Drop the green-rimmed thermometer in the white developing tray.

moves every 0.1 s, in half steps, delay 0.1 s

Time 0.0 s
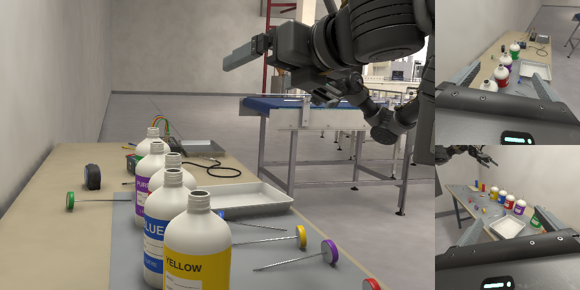C511 R569519555446507416423456546110e657550621 L515503409446530578584522550110e607513337

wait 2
L494502503502500496500
L483504508505500492500
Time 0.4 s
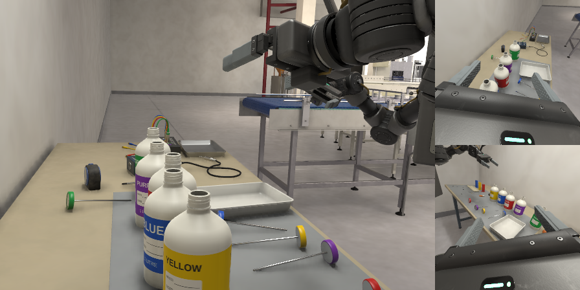C511 R569519555446507416423456546110e657550621 L515503409446530578584521550110e607513337

L468506515508498485500e458498501
L455510521510496479500e443494502
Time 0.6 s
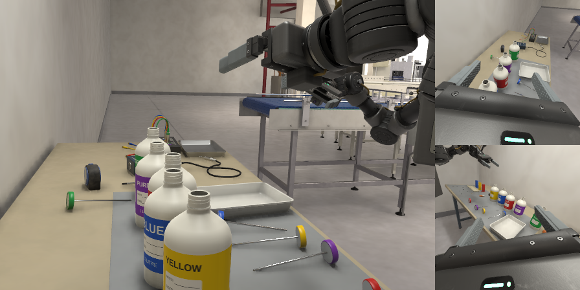C511 R569519555446507416423456546110e657550621 L513503410447530579585518550110e605512337

L445514528511496473500e429490504
L437520537512496469500e418490509
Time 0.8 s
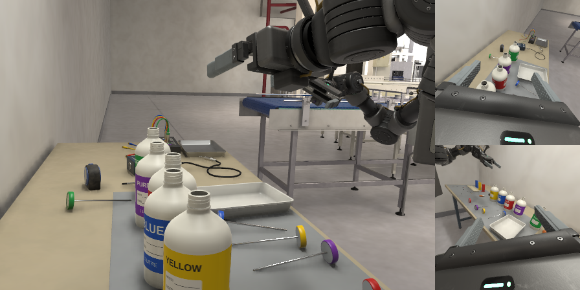C511 R569519555446507416423456546110e657550621 L508504412448531580585509552110e600512337

L428520546512494463500e404484515
L422524554511492459500e397478523
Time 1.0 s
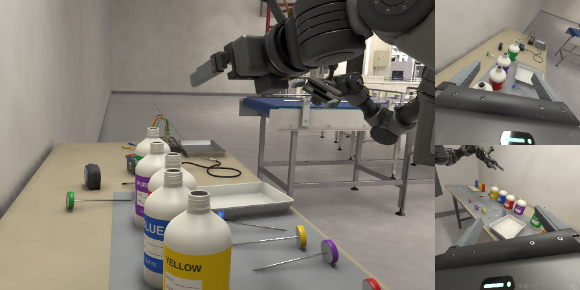C511 R569519555446507416423456546110e657550621 L501506416451533580585497553110e592511338

L416532563509490455500e388476532
L415536573505488452500e382472543
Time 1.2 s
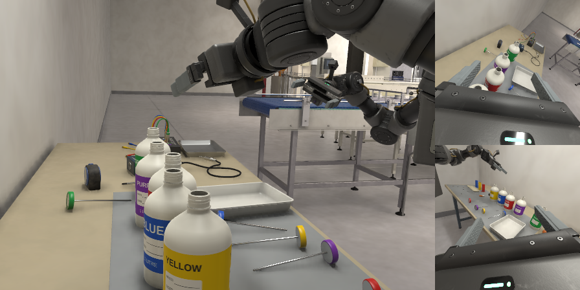C511 R569519555446507416423456546110e657550621 L493509421454537580582482555110e581509339

L414538581501484452500e377462553
L416542585497480451500
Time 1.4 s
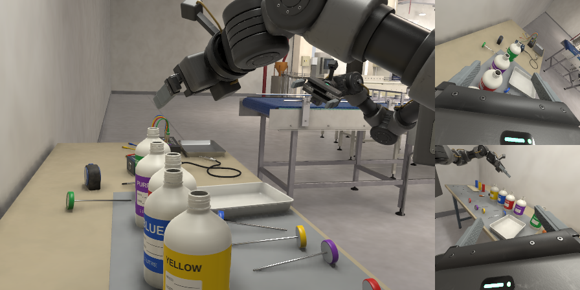C511 R569519555446507416423456546110e657550621 L483514430458545579573465559110e563504346

L420542588493478453500
L424544586491476455500e392448582
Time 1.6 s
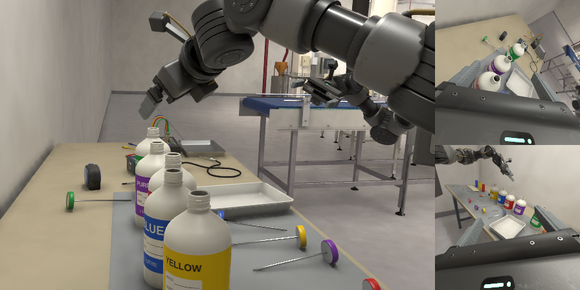C511 R569519555446507416423456546110e657550621 L474518439460553575562455564110e552499352

L426540582486472460500e399438589
L431534577484468466500e411434595
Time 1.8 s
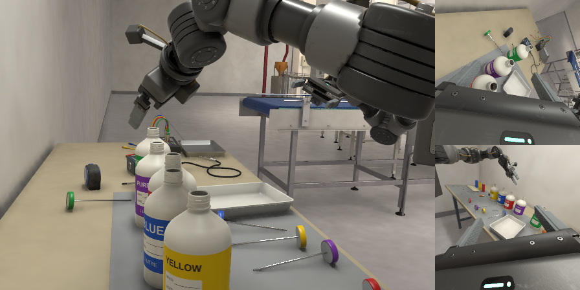C511 R569519555446507416423456546110e657550621 L469521445462559572552450569110e546497357

L438528569481466472500e420436600
L443522562480464478500e432440601
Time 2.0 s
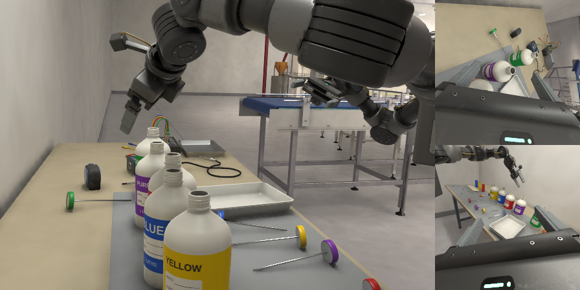C511 R568519555446507416423456546110e657550621 L462524452462567564538449577110e537490366

L446514554482464484500e445440598
L450506547483466490500e457442594
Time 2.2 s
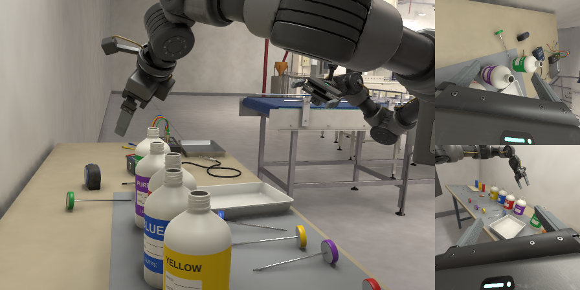C511 R569519555446507416423456546110e657550621 L456527458461574555525451584110e530484376

L458498537485468494500e466448589
L462492530484470498500e475454582
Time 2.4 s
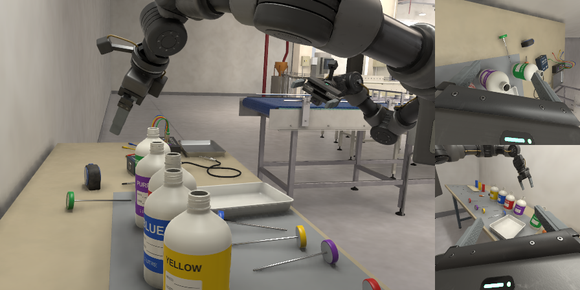C511 R569519555446507416423456546110e657550621 L451527463457578546514456589110e525478385

L467488526488474501500e484458571
L471488521490478501500e489464561
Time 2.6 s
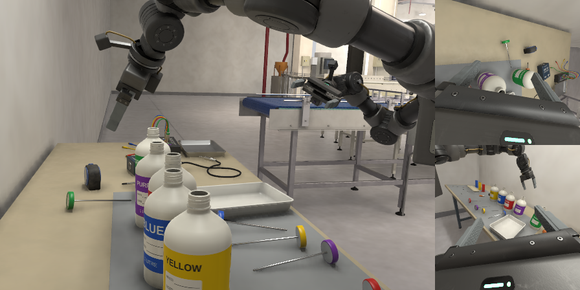C511 R569519555446507416423456546110e657550621 L447526466454580537504460592110e522474393

L478488514494482503500e493472545
L485490508494488503500
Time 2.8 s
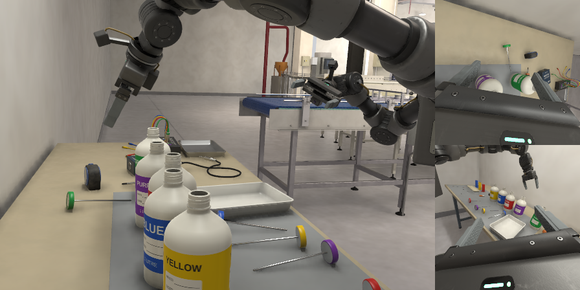C511 R569519555446507416423456546110e657550621 L444525468451581532498463593110e521470399

L493494505
hold
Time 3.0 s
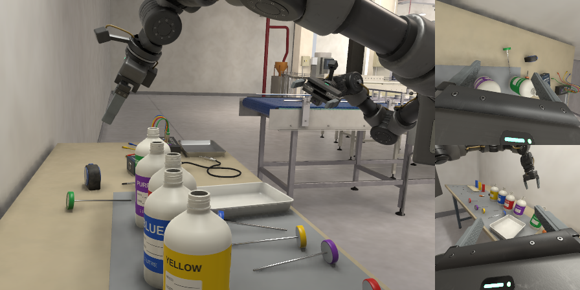C511 R569519555446507416423456546110e657550621 L443524468449581528495464593110e520467404

L500500500500498500500
hold
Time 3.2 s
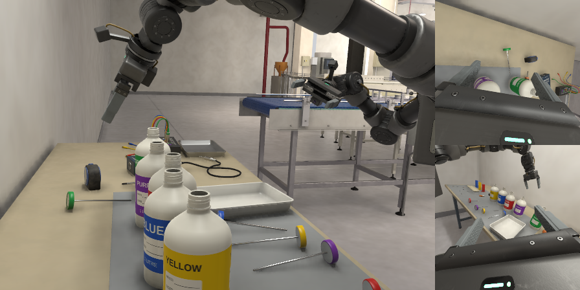C511 R569519555446507416423456546110e657550621 L443524469449581528495465593110e520467404

hold
L486506517500498502460
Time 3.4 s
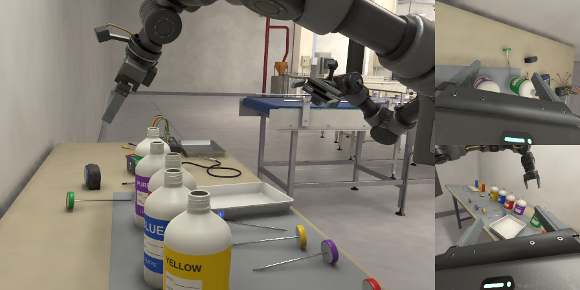C511 R569519555446507416423456546110e657550621 L443524469449581528494464593110e520467404

L470514535498496502460
L452528555494492503460
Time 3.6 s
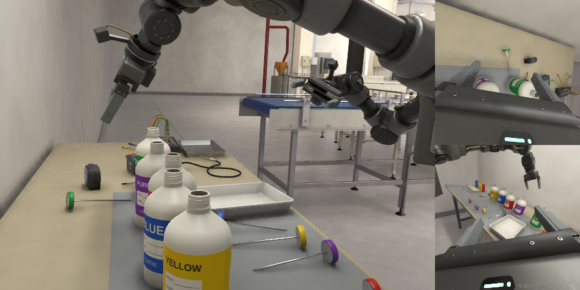C511 R569519555446507416423456546110e657550621 L440525471448581527493465593109e519468408

L444540566491490505500
L442554568489486507460
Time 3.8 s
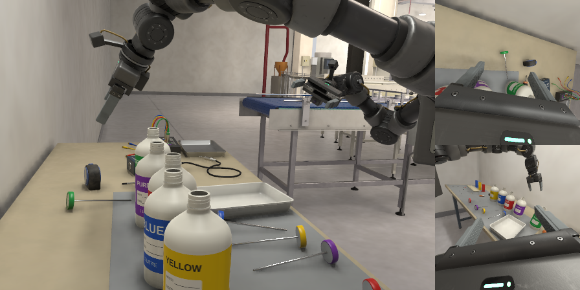C511 R569519555446507416423456546110e657550621 L436528476447581524491467594087e517468413

L444562564491486507460
L449570557491484509461
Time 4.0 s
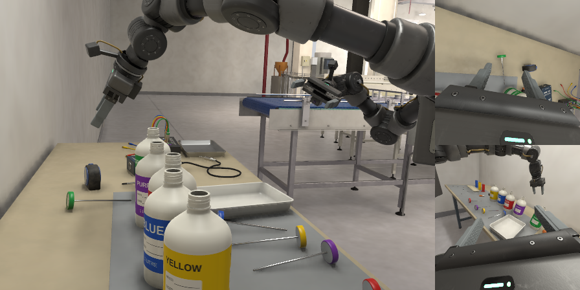C511 R569519555446507416423456546110e657550621 L429535484444581517486471595051e514473431

L454578549491484509500
L461586542489486507500
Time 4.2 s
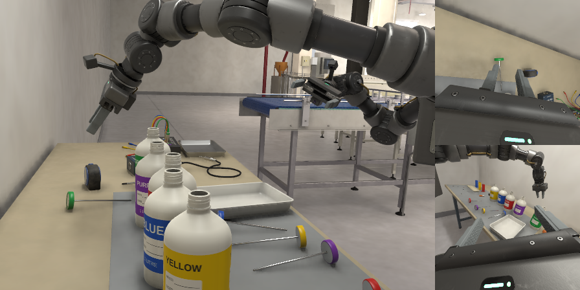C511 R569519555446507416423456546110e657550621 L426540488442580513483472595030e513476437

L468586533491488505500
L477578524493492505500
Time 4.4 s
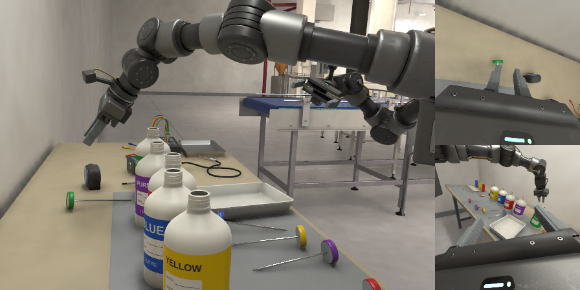C511 R569519555446507416423456546110e657550621 L422549492440580508479475595027e513483448

L486566515
L491548507
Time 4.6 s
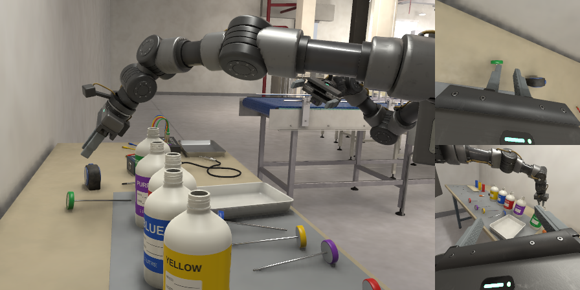C511 R568519555446507416423456546110e657550621 L420557494439579504477477595027e514491457

L496532504
L498516502
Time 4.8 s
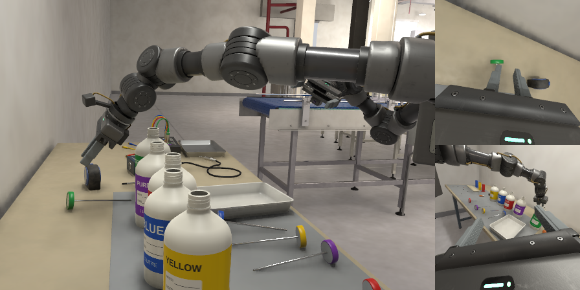C511 R569519555446507416423456546110e657550621 L419561495439579504477477595027e515496461

hold
hold
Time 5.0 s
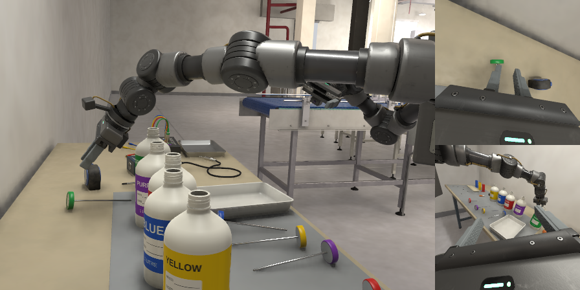C511 R569519555446507416423456546110e657550621 L419562495438579504477477595027e515498462

hold
L500502498
R500508500e500508500 L500508500e500504498
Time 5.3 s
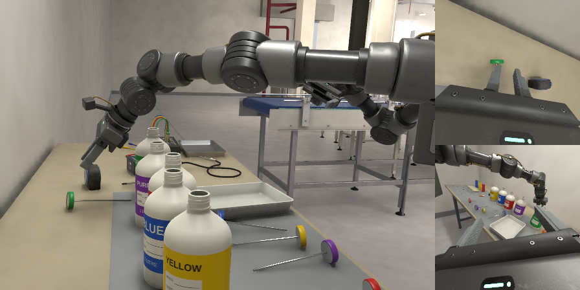C511 R569519555446507416423456546110e657550621 L419562495438579504477477595027e515498462

R500522500e500524500 L500522500e500518498
R500540500e500540500 L500538500e500536500
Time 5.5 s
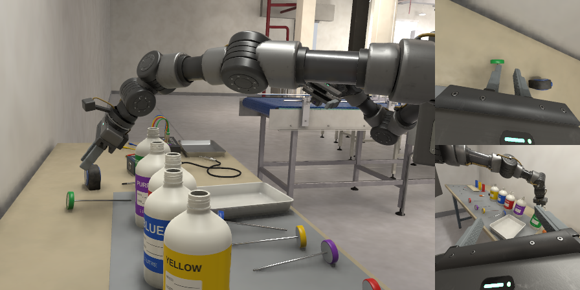C511 R569520555446507416423456546110e657551621 L419564495438579504477477595027e515498462

R500552500e502550498 L500552500e500550500
R500558500e506552497 L500560500e500556502
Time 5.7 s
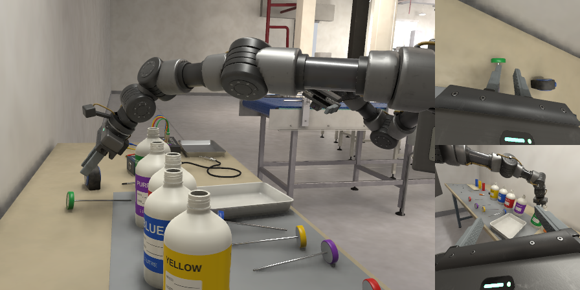C511 R569524555446507416423456546110e657554621 L419568495438579504477477595027e515501462

R500550500e504546498 L500550500e500548500
R500544500e502542500 L500544500e500544500
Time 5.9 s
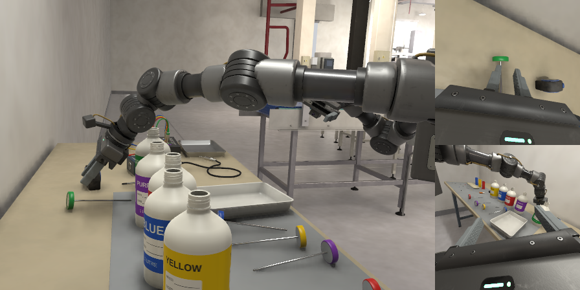C511 R569530555446507416423456546110e658560621 L419574495438579504477477595027e515507462

R502540500e500542502 L500538500e500540500
R500544500e500546500 L500544500e500546500
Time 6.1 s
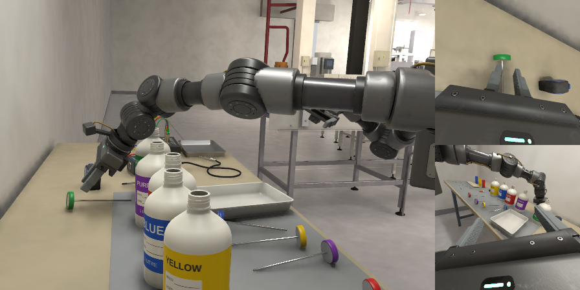C511 R569534555446507416423456546110e658564621 L419578495438579504477477595027e515511462

R500544500e498546500 L500544502e500544500
R500542500e498544500 L500544500e500544498
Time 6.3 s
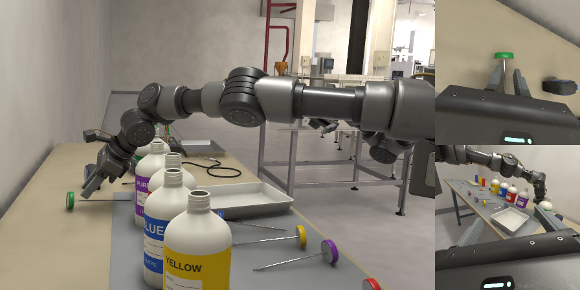C511 R569539555446507416423456546110e658568621 L419582495438579504477477595027e515515462

R500532500e496538504 L500532500e500536498
Re496524504 L500516498e500522498
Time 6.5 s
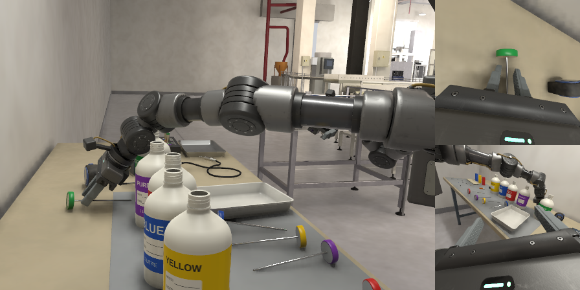C511 R569543555446507416423456546110e657574621 L419587495438579504477477595027e515522462

hold
hold
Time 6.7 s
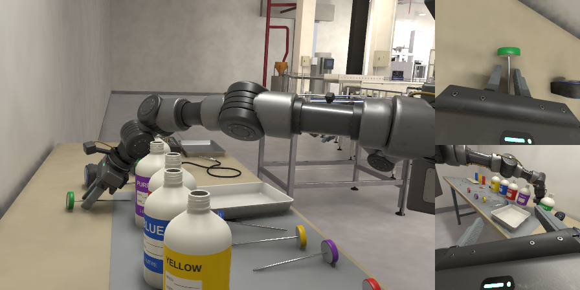C511 R568544555446507416423456546110e657576621 L419588495438579504477477595027e515522462

R502502498
hold
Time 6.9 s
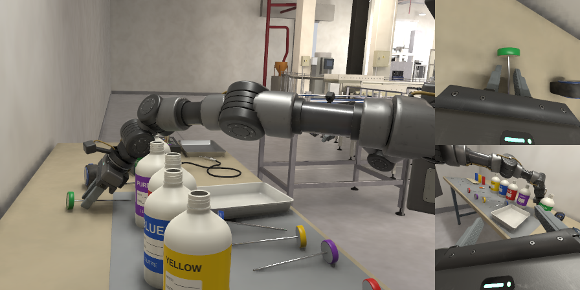C511 R569544555446507416423456546110e657575621 L419588495438579504477477595027e515522462

hold
L500500500500500500473
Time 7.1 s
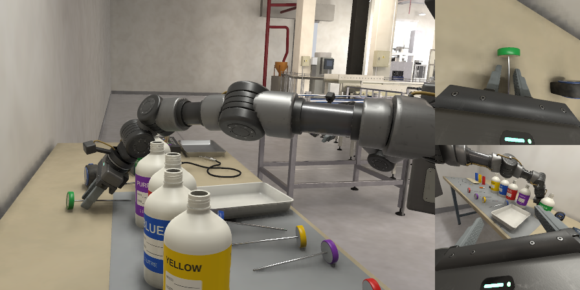C511 R569544555446507416423456546110e657576621 L419588495438579504477477595027e515523462

hold
hold
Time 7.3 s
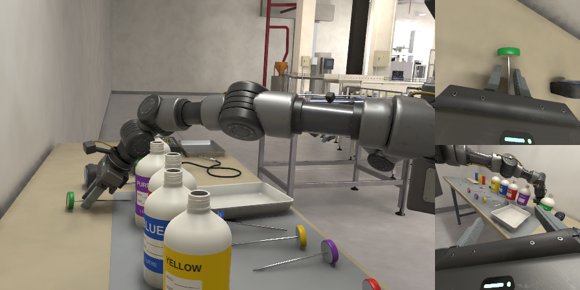C511 R569544555446507416423456546110e657576621 L419588495438579504477477595023e515523462

hold
hold
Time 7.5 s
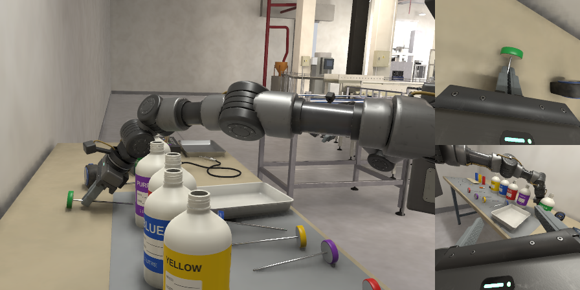C511 R569544555446507416423456546110e657576621 L419588495438579504477477595003e515523462

hold
L500494498
L500476496
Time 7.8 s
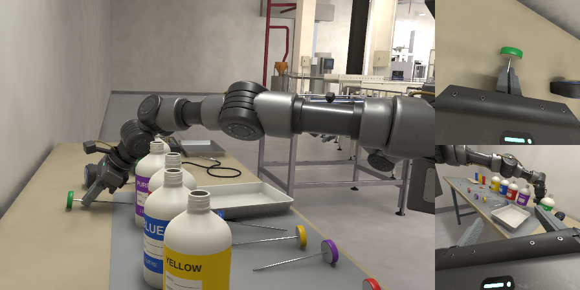C511 R569544555446507416423456546110e657576621 L419588495438579504477477595003e515523462

L501450494
L505424491498502502500
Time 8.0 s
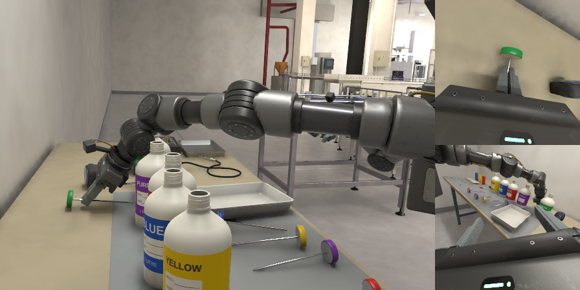C511 R569544555446507416423456546110e657576621 L419586494438579504477477595003e515521461

L511404489496504502500
L521392488494508499500
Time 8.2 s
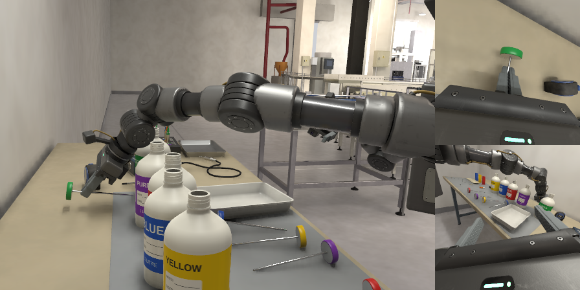C511 R569544555446507416423456546110e657576621 L419580494438578504478477595003e515516459

L533390490492512499500
L549394493490516499500
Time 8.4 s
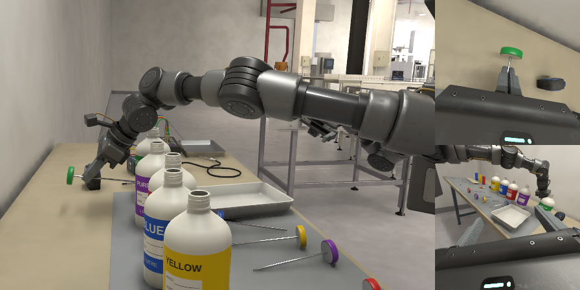C511 R569544555446507416423456546110e657576621 L421569493438578504480479596003e515508455

L565404497490516499500
L581416499492516499500
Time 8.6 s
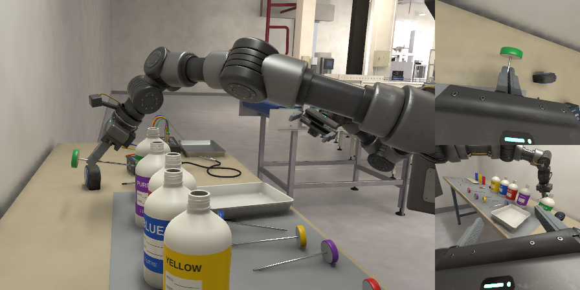C511 R569544555446507416423456546110e657576621 L425559492438578505485482597003e516499450

L594432503492516499500e514440431
L606452506494518499500e514450433
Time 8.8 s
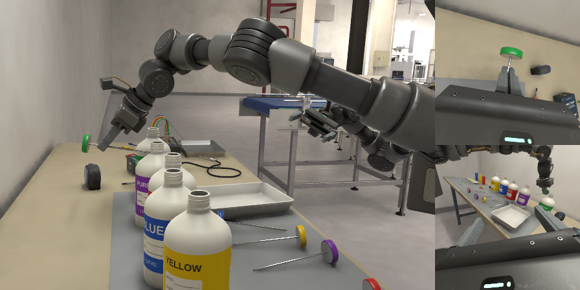C511 R569544555446507416423456546110e657576621 L432550492438578506490485598003e517491444

L612472509494518497500e516456445
L617492511496516498500e516464451
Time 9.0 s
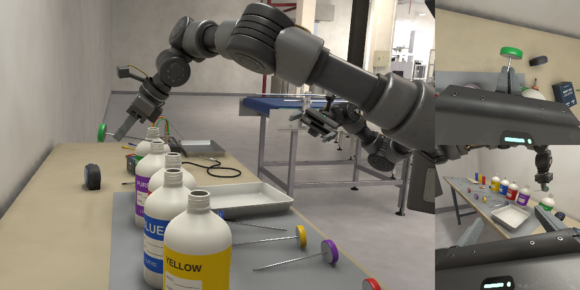C511 R569544555446507416423456546110e657576621 L442544493438578508496487599003e519486437

L617508513498514496500e510478461
L615524517502512496500e505490470
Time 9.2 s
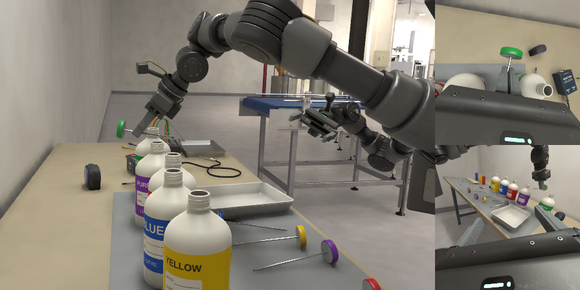C511 R569544555446507416423456546110e657576621 L454543494439579510502488599003e521482432

L613538519504512496500e504492480
L610548520504510496500e503494492
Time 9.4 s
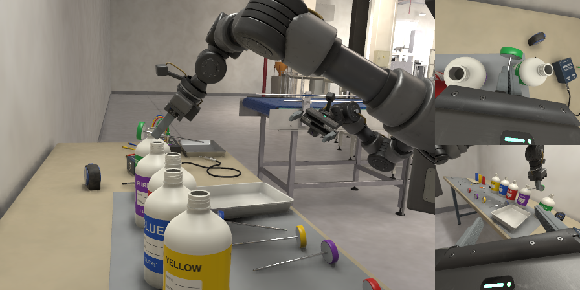C511 R569544555446507416423456546110e657576621 L465544496440579514506488599003e521481428

L608554522506510497500e500500504
R500500500 L604560524506508497500
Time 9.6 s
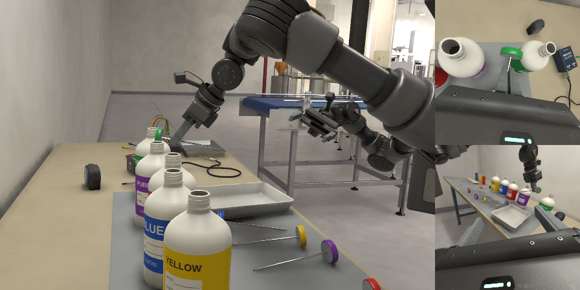C511 R569544555446507416423456546110e657576621 L476548498441579517510486599003e522480427

L596566525508508497500
L586570526506506497500
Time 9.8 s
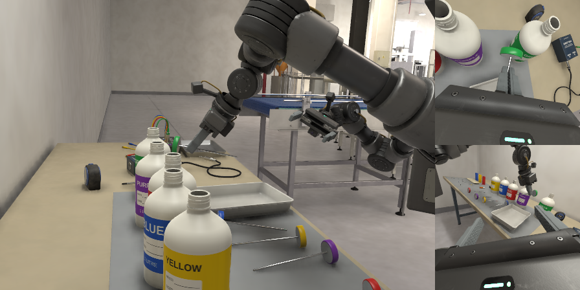C511 R569544555446507416423456546110e657576621 L489555501442579521513483598003e521482430

L572568524506504499500
L556560520504502498500
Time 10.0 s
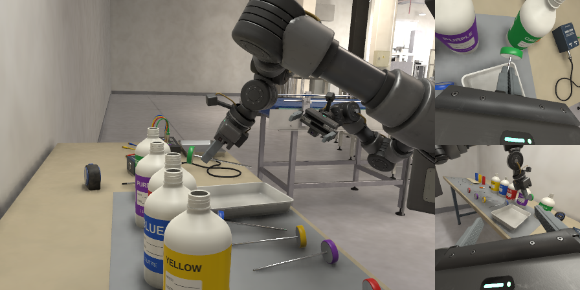C511 R569544555446507416423456546110e657576621 L497562503443578525515481597003e520484435

L538550516
L525538511
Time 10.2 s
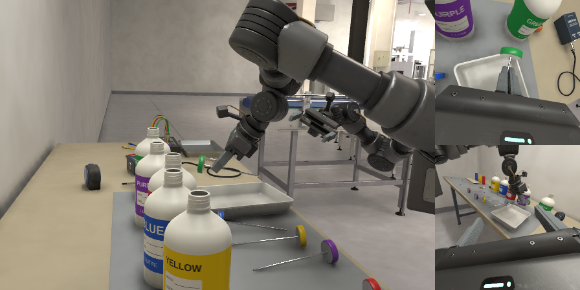C511 R569544555446507416423456546110e657576621 L501567505443578526516479597003e519485437

L513526506
L506512503
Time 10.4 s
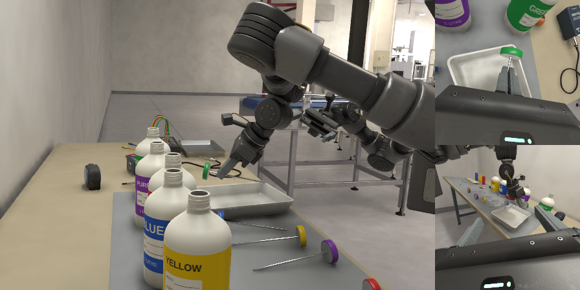C511 R569544555446507416423456546110e657576621 L503571506444578526515479597003e519487441

L502504500
hold
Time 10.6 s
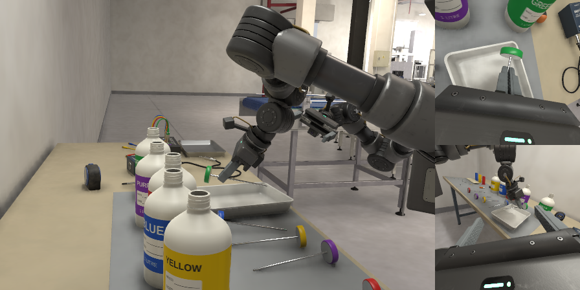C511 R569544555446507416423456546110e657576621 L504573507444578526516479597003e518488442

hold
L500520500e497508508
L502542498502498500500e492524515
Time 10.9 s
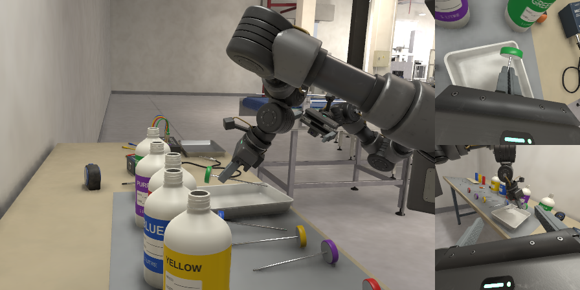C511 R569544555446507416423456546110e657576621 L504573507444578526516479597003e518488442

L502558496e490538521
L502556498502498500500e488540517
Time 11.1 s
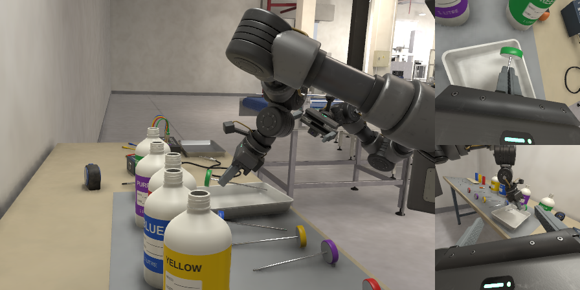C511 R569544555446507416423456546110e657575621 L504577506443578526515479597003e518490444

L502544498
L502530498
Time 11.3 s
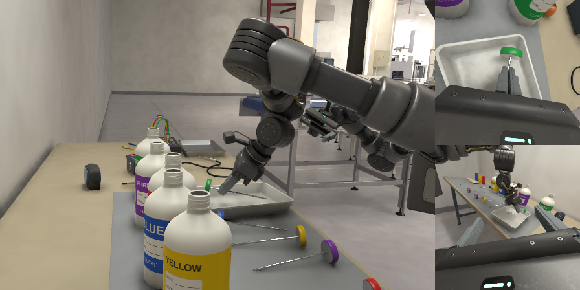C511 R569544555446507416423456546110e657576621 L504582506443578526514478597003e517494446

L502514498
hold
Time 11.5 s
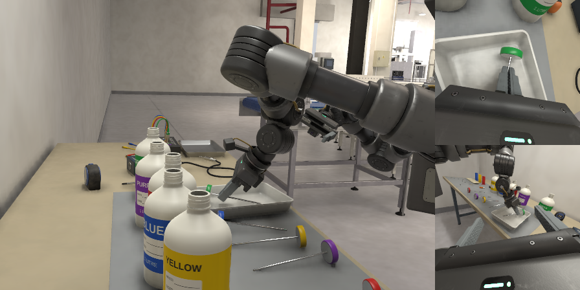C511 R569544555446507416423456546110e657576621 L505586506443578526514478596003e516497447

L500500500
hold
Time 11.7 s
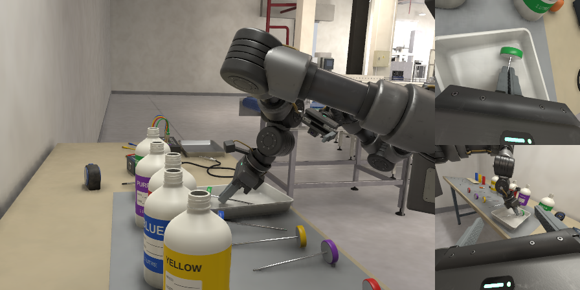C511 R569544555446507416423456546110e657576621 L505586506443578526514478596003e516497447

hold
L500500500500500500520
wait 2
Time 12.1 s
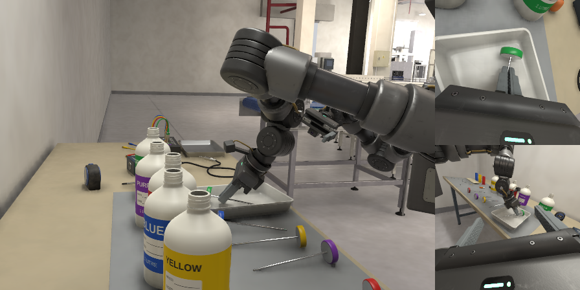C511 R569544555446507416423456546110e657576621 L505586506443578526514478596003e516497447

hold
hold
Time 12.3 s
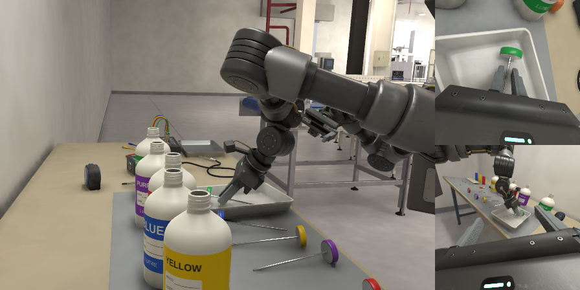C511 R569544555446507416423456546110e657576621 L505586506443578526514478597022e516497447

hold
L502486498
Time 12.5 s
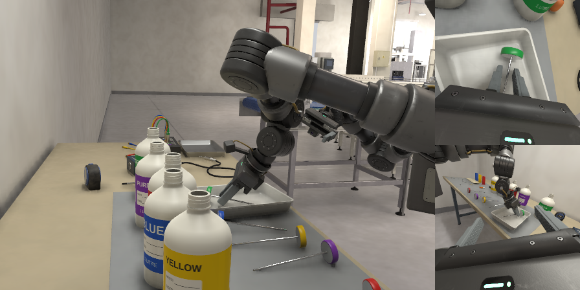C511 R569544555446507416423456546110e657576621 L505586506443578526514478597023e516497447

L504462496498500500500
L506430497496500496500
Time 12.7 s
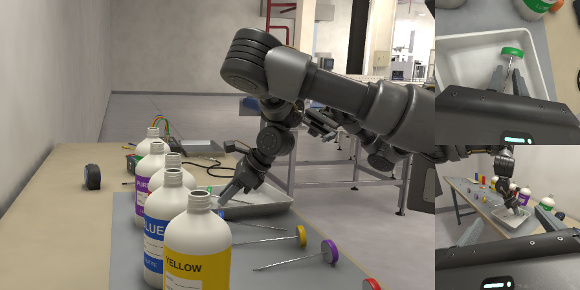C511 R569544555446507416423456546110e657576621 L505586506443578526514478597023e516497447

L508404497493500489500e532412467
L504390498492500483500e543396459
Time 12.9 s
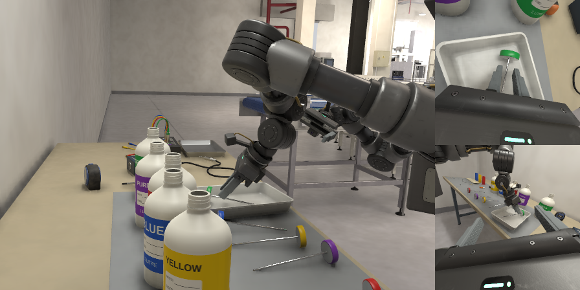C511 R569544555446507416423456546110e657576621 L505580506444579525514479597023e517492445

L502390500492500481500e543410459
L500402502492500481500
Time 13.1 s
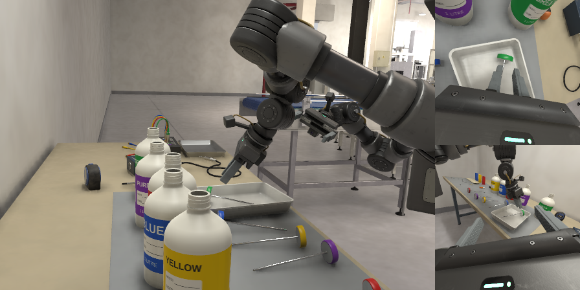C511 R569544555446507416423456546110e657576621 L506569505448582523513481597023e521482441

L498422502494500485500
L498450502
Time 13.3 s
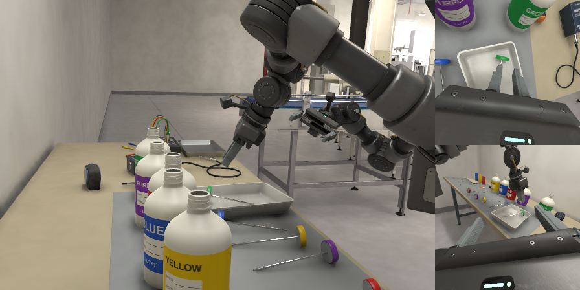C511 R569544555446507416423456546110e657576621 L506559506453586521512482598023e525475437

L500476500498500498500
L500494500
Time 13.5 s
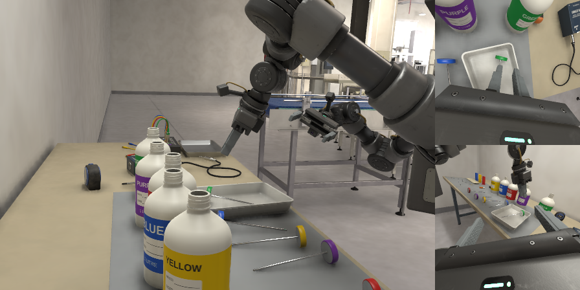C511 R569544555446507416423456546110e657576621 L506553506456588520511483598023e527472436

hold
hold
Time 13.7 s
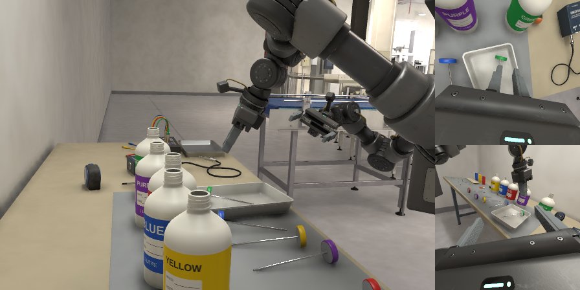C511 R569544555446507416423456546110e657576621 L506552506457588520511484598023e527472435

hold
hold
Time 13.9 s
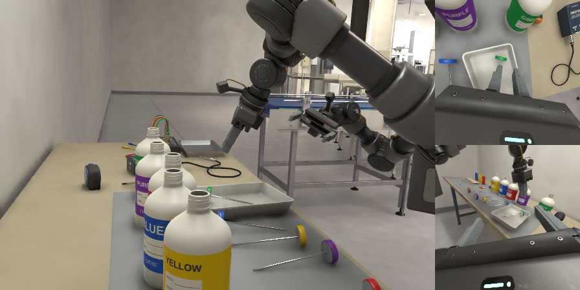C511 R569544555446507416423456546110e657576621 L506552506456588519511484598023e527472436

hold
hold
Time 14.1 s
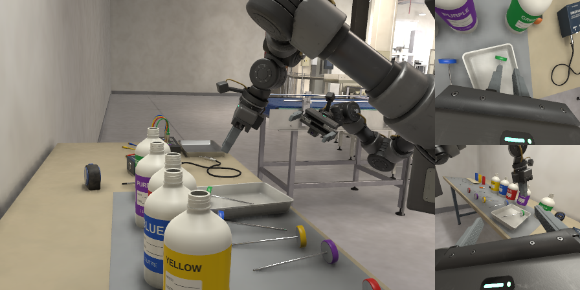C511 R569544555446507416423456546110e657576621 L506552506456588519511484598023e527472436

hold
hold
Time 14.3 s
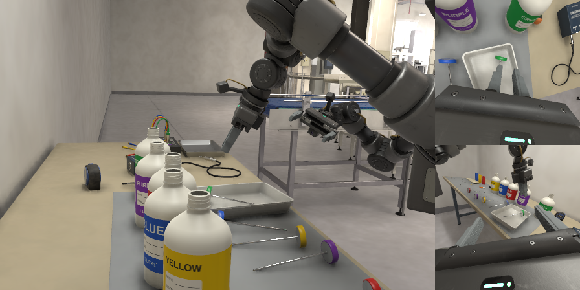C511 R569544555446507416423456546110e657576621 L506552506456588519511484598023e527472436

hold
hold
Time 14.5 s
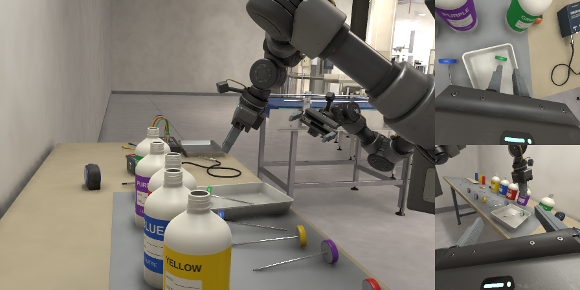C511 R569544555446507416423456546110e657576621 L506552506456588519511484598023e527472436

done
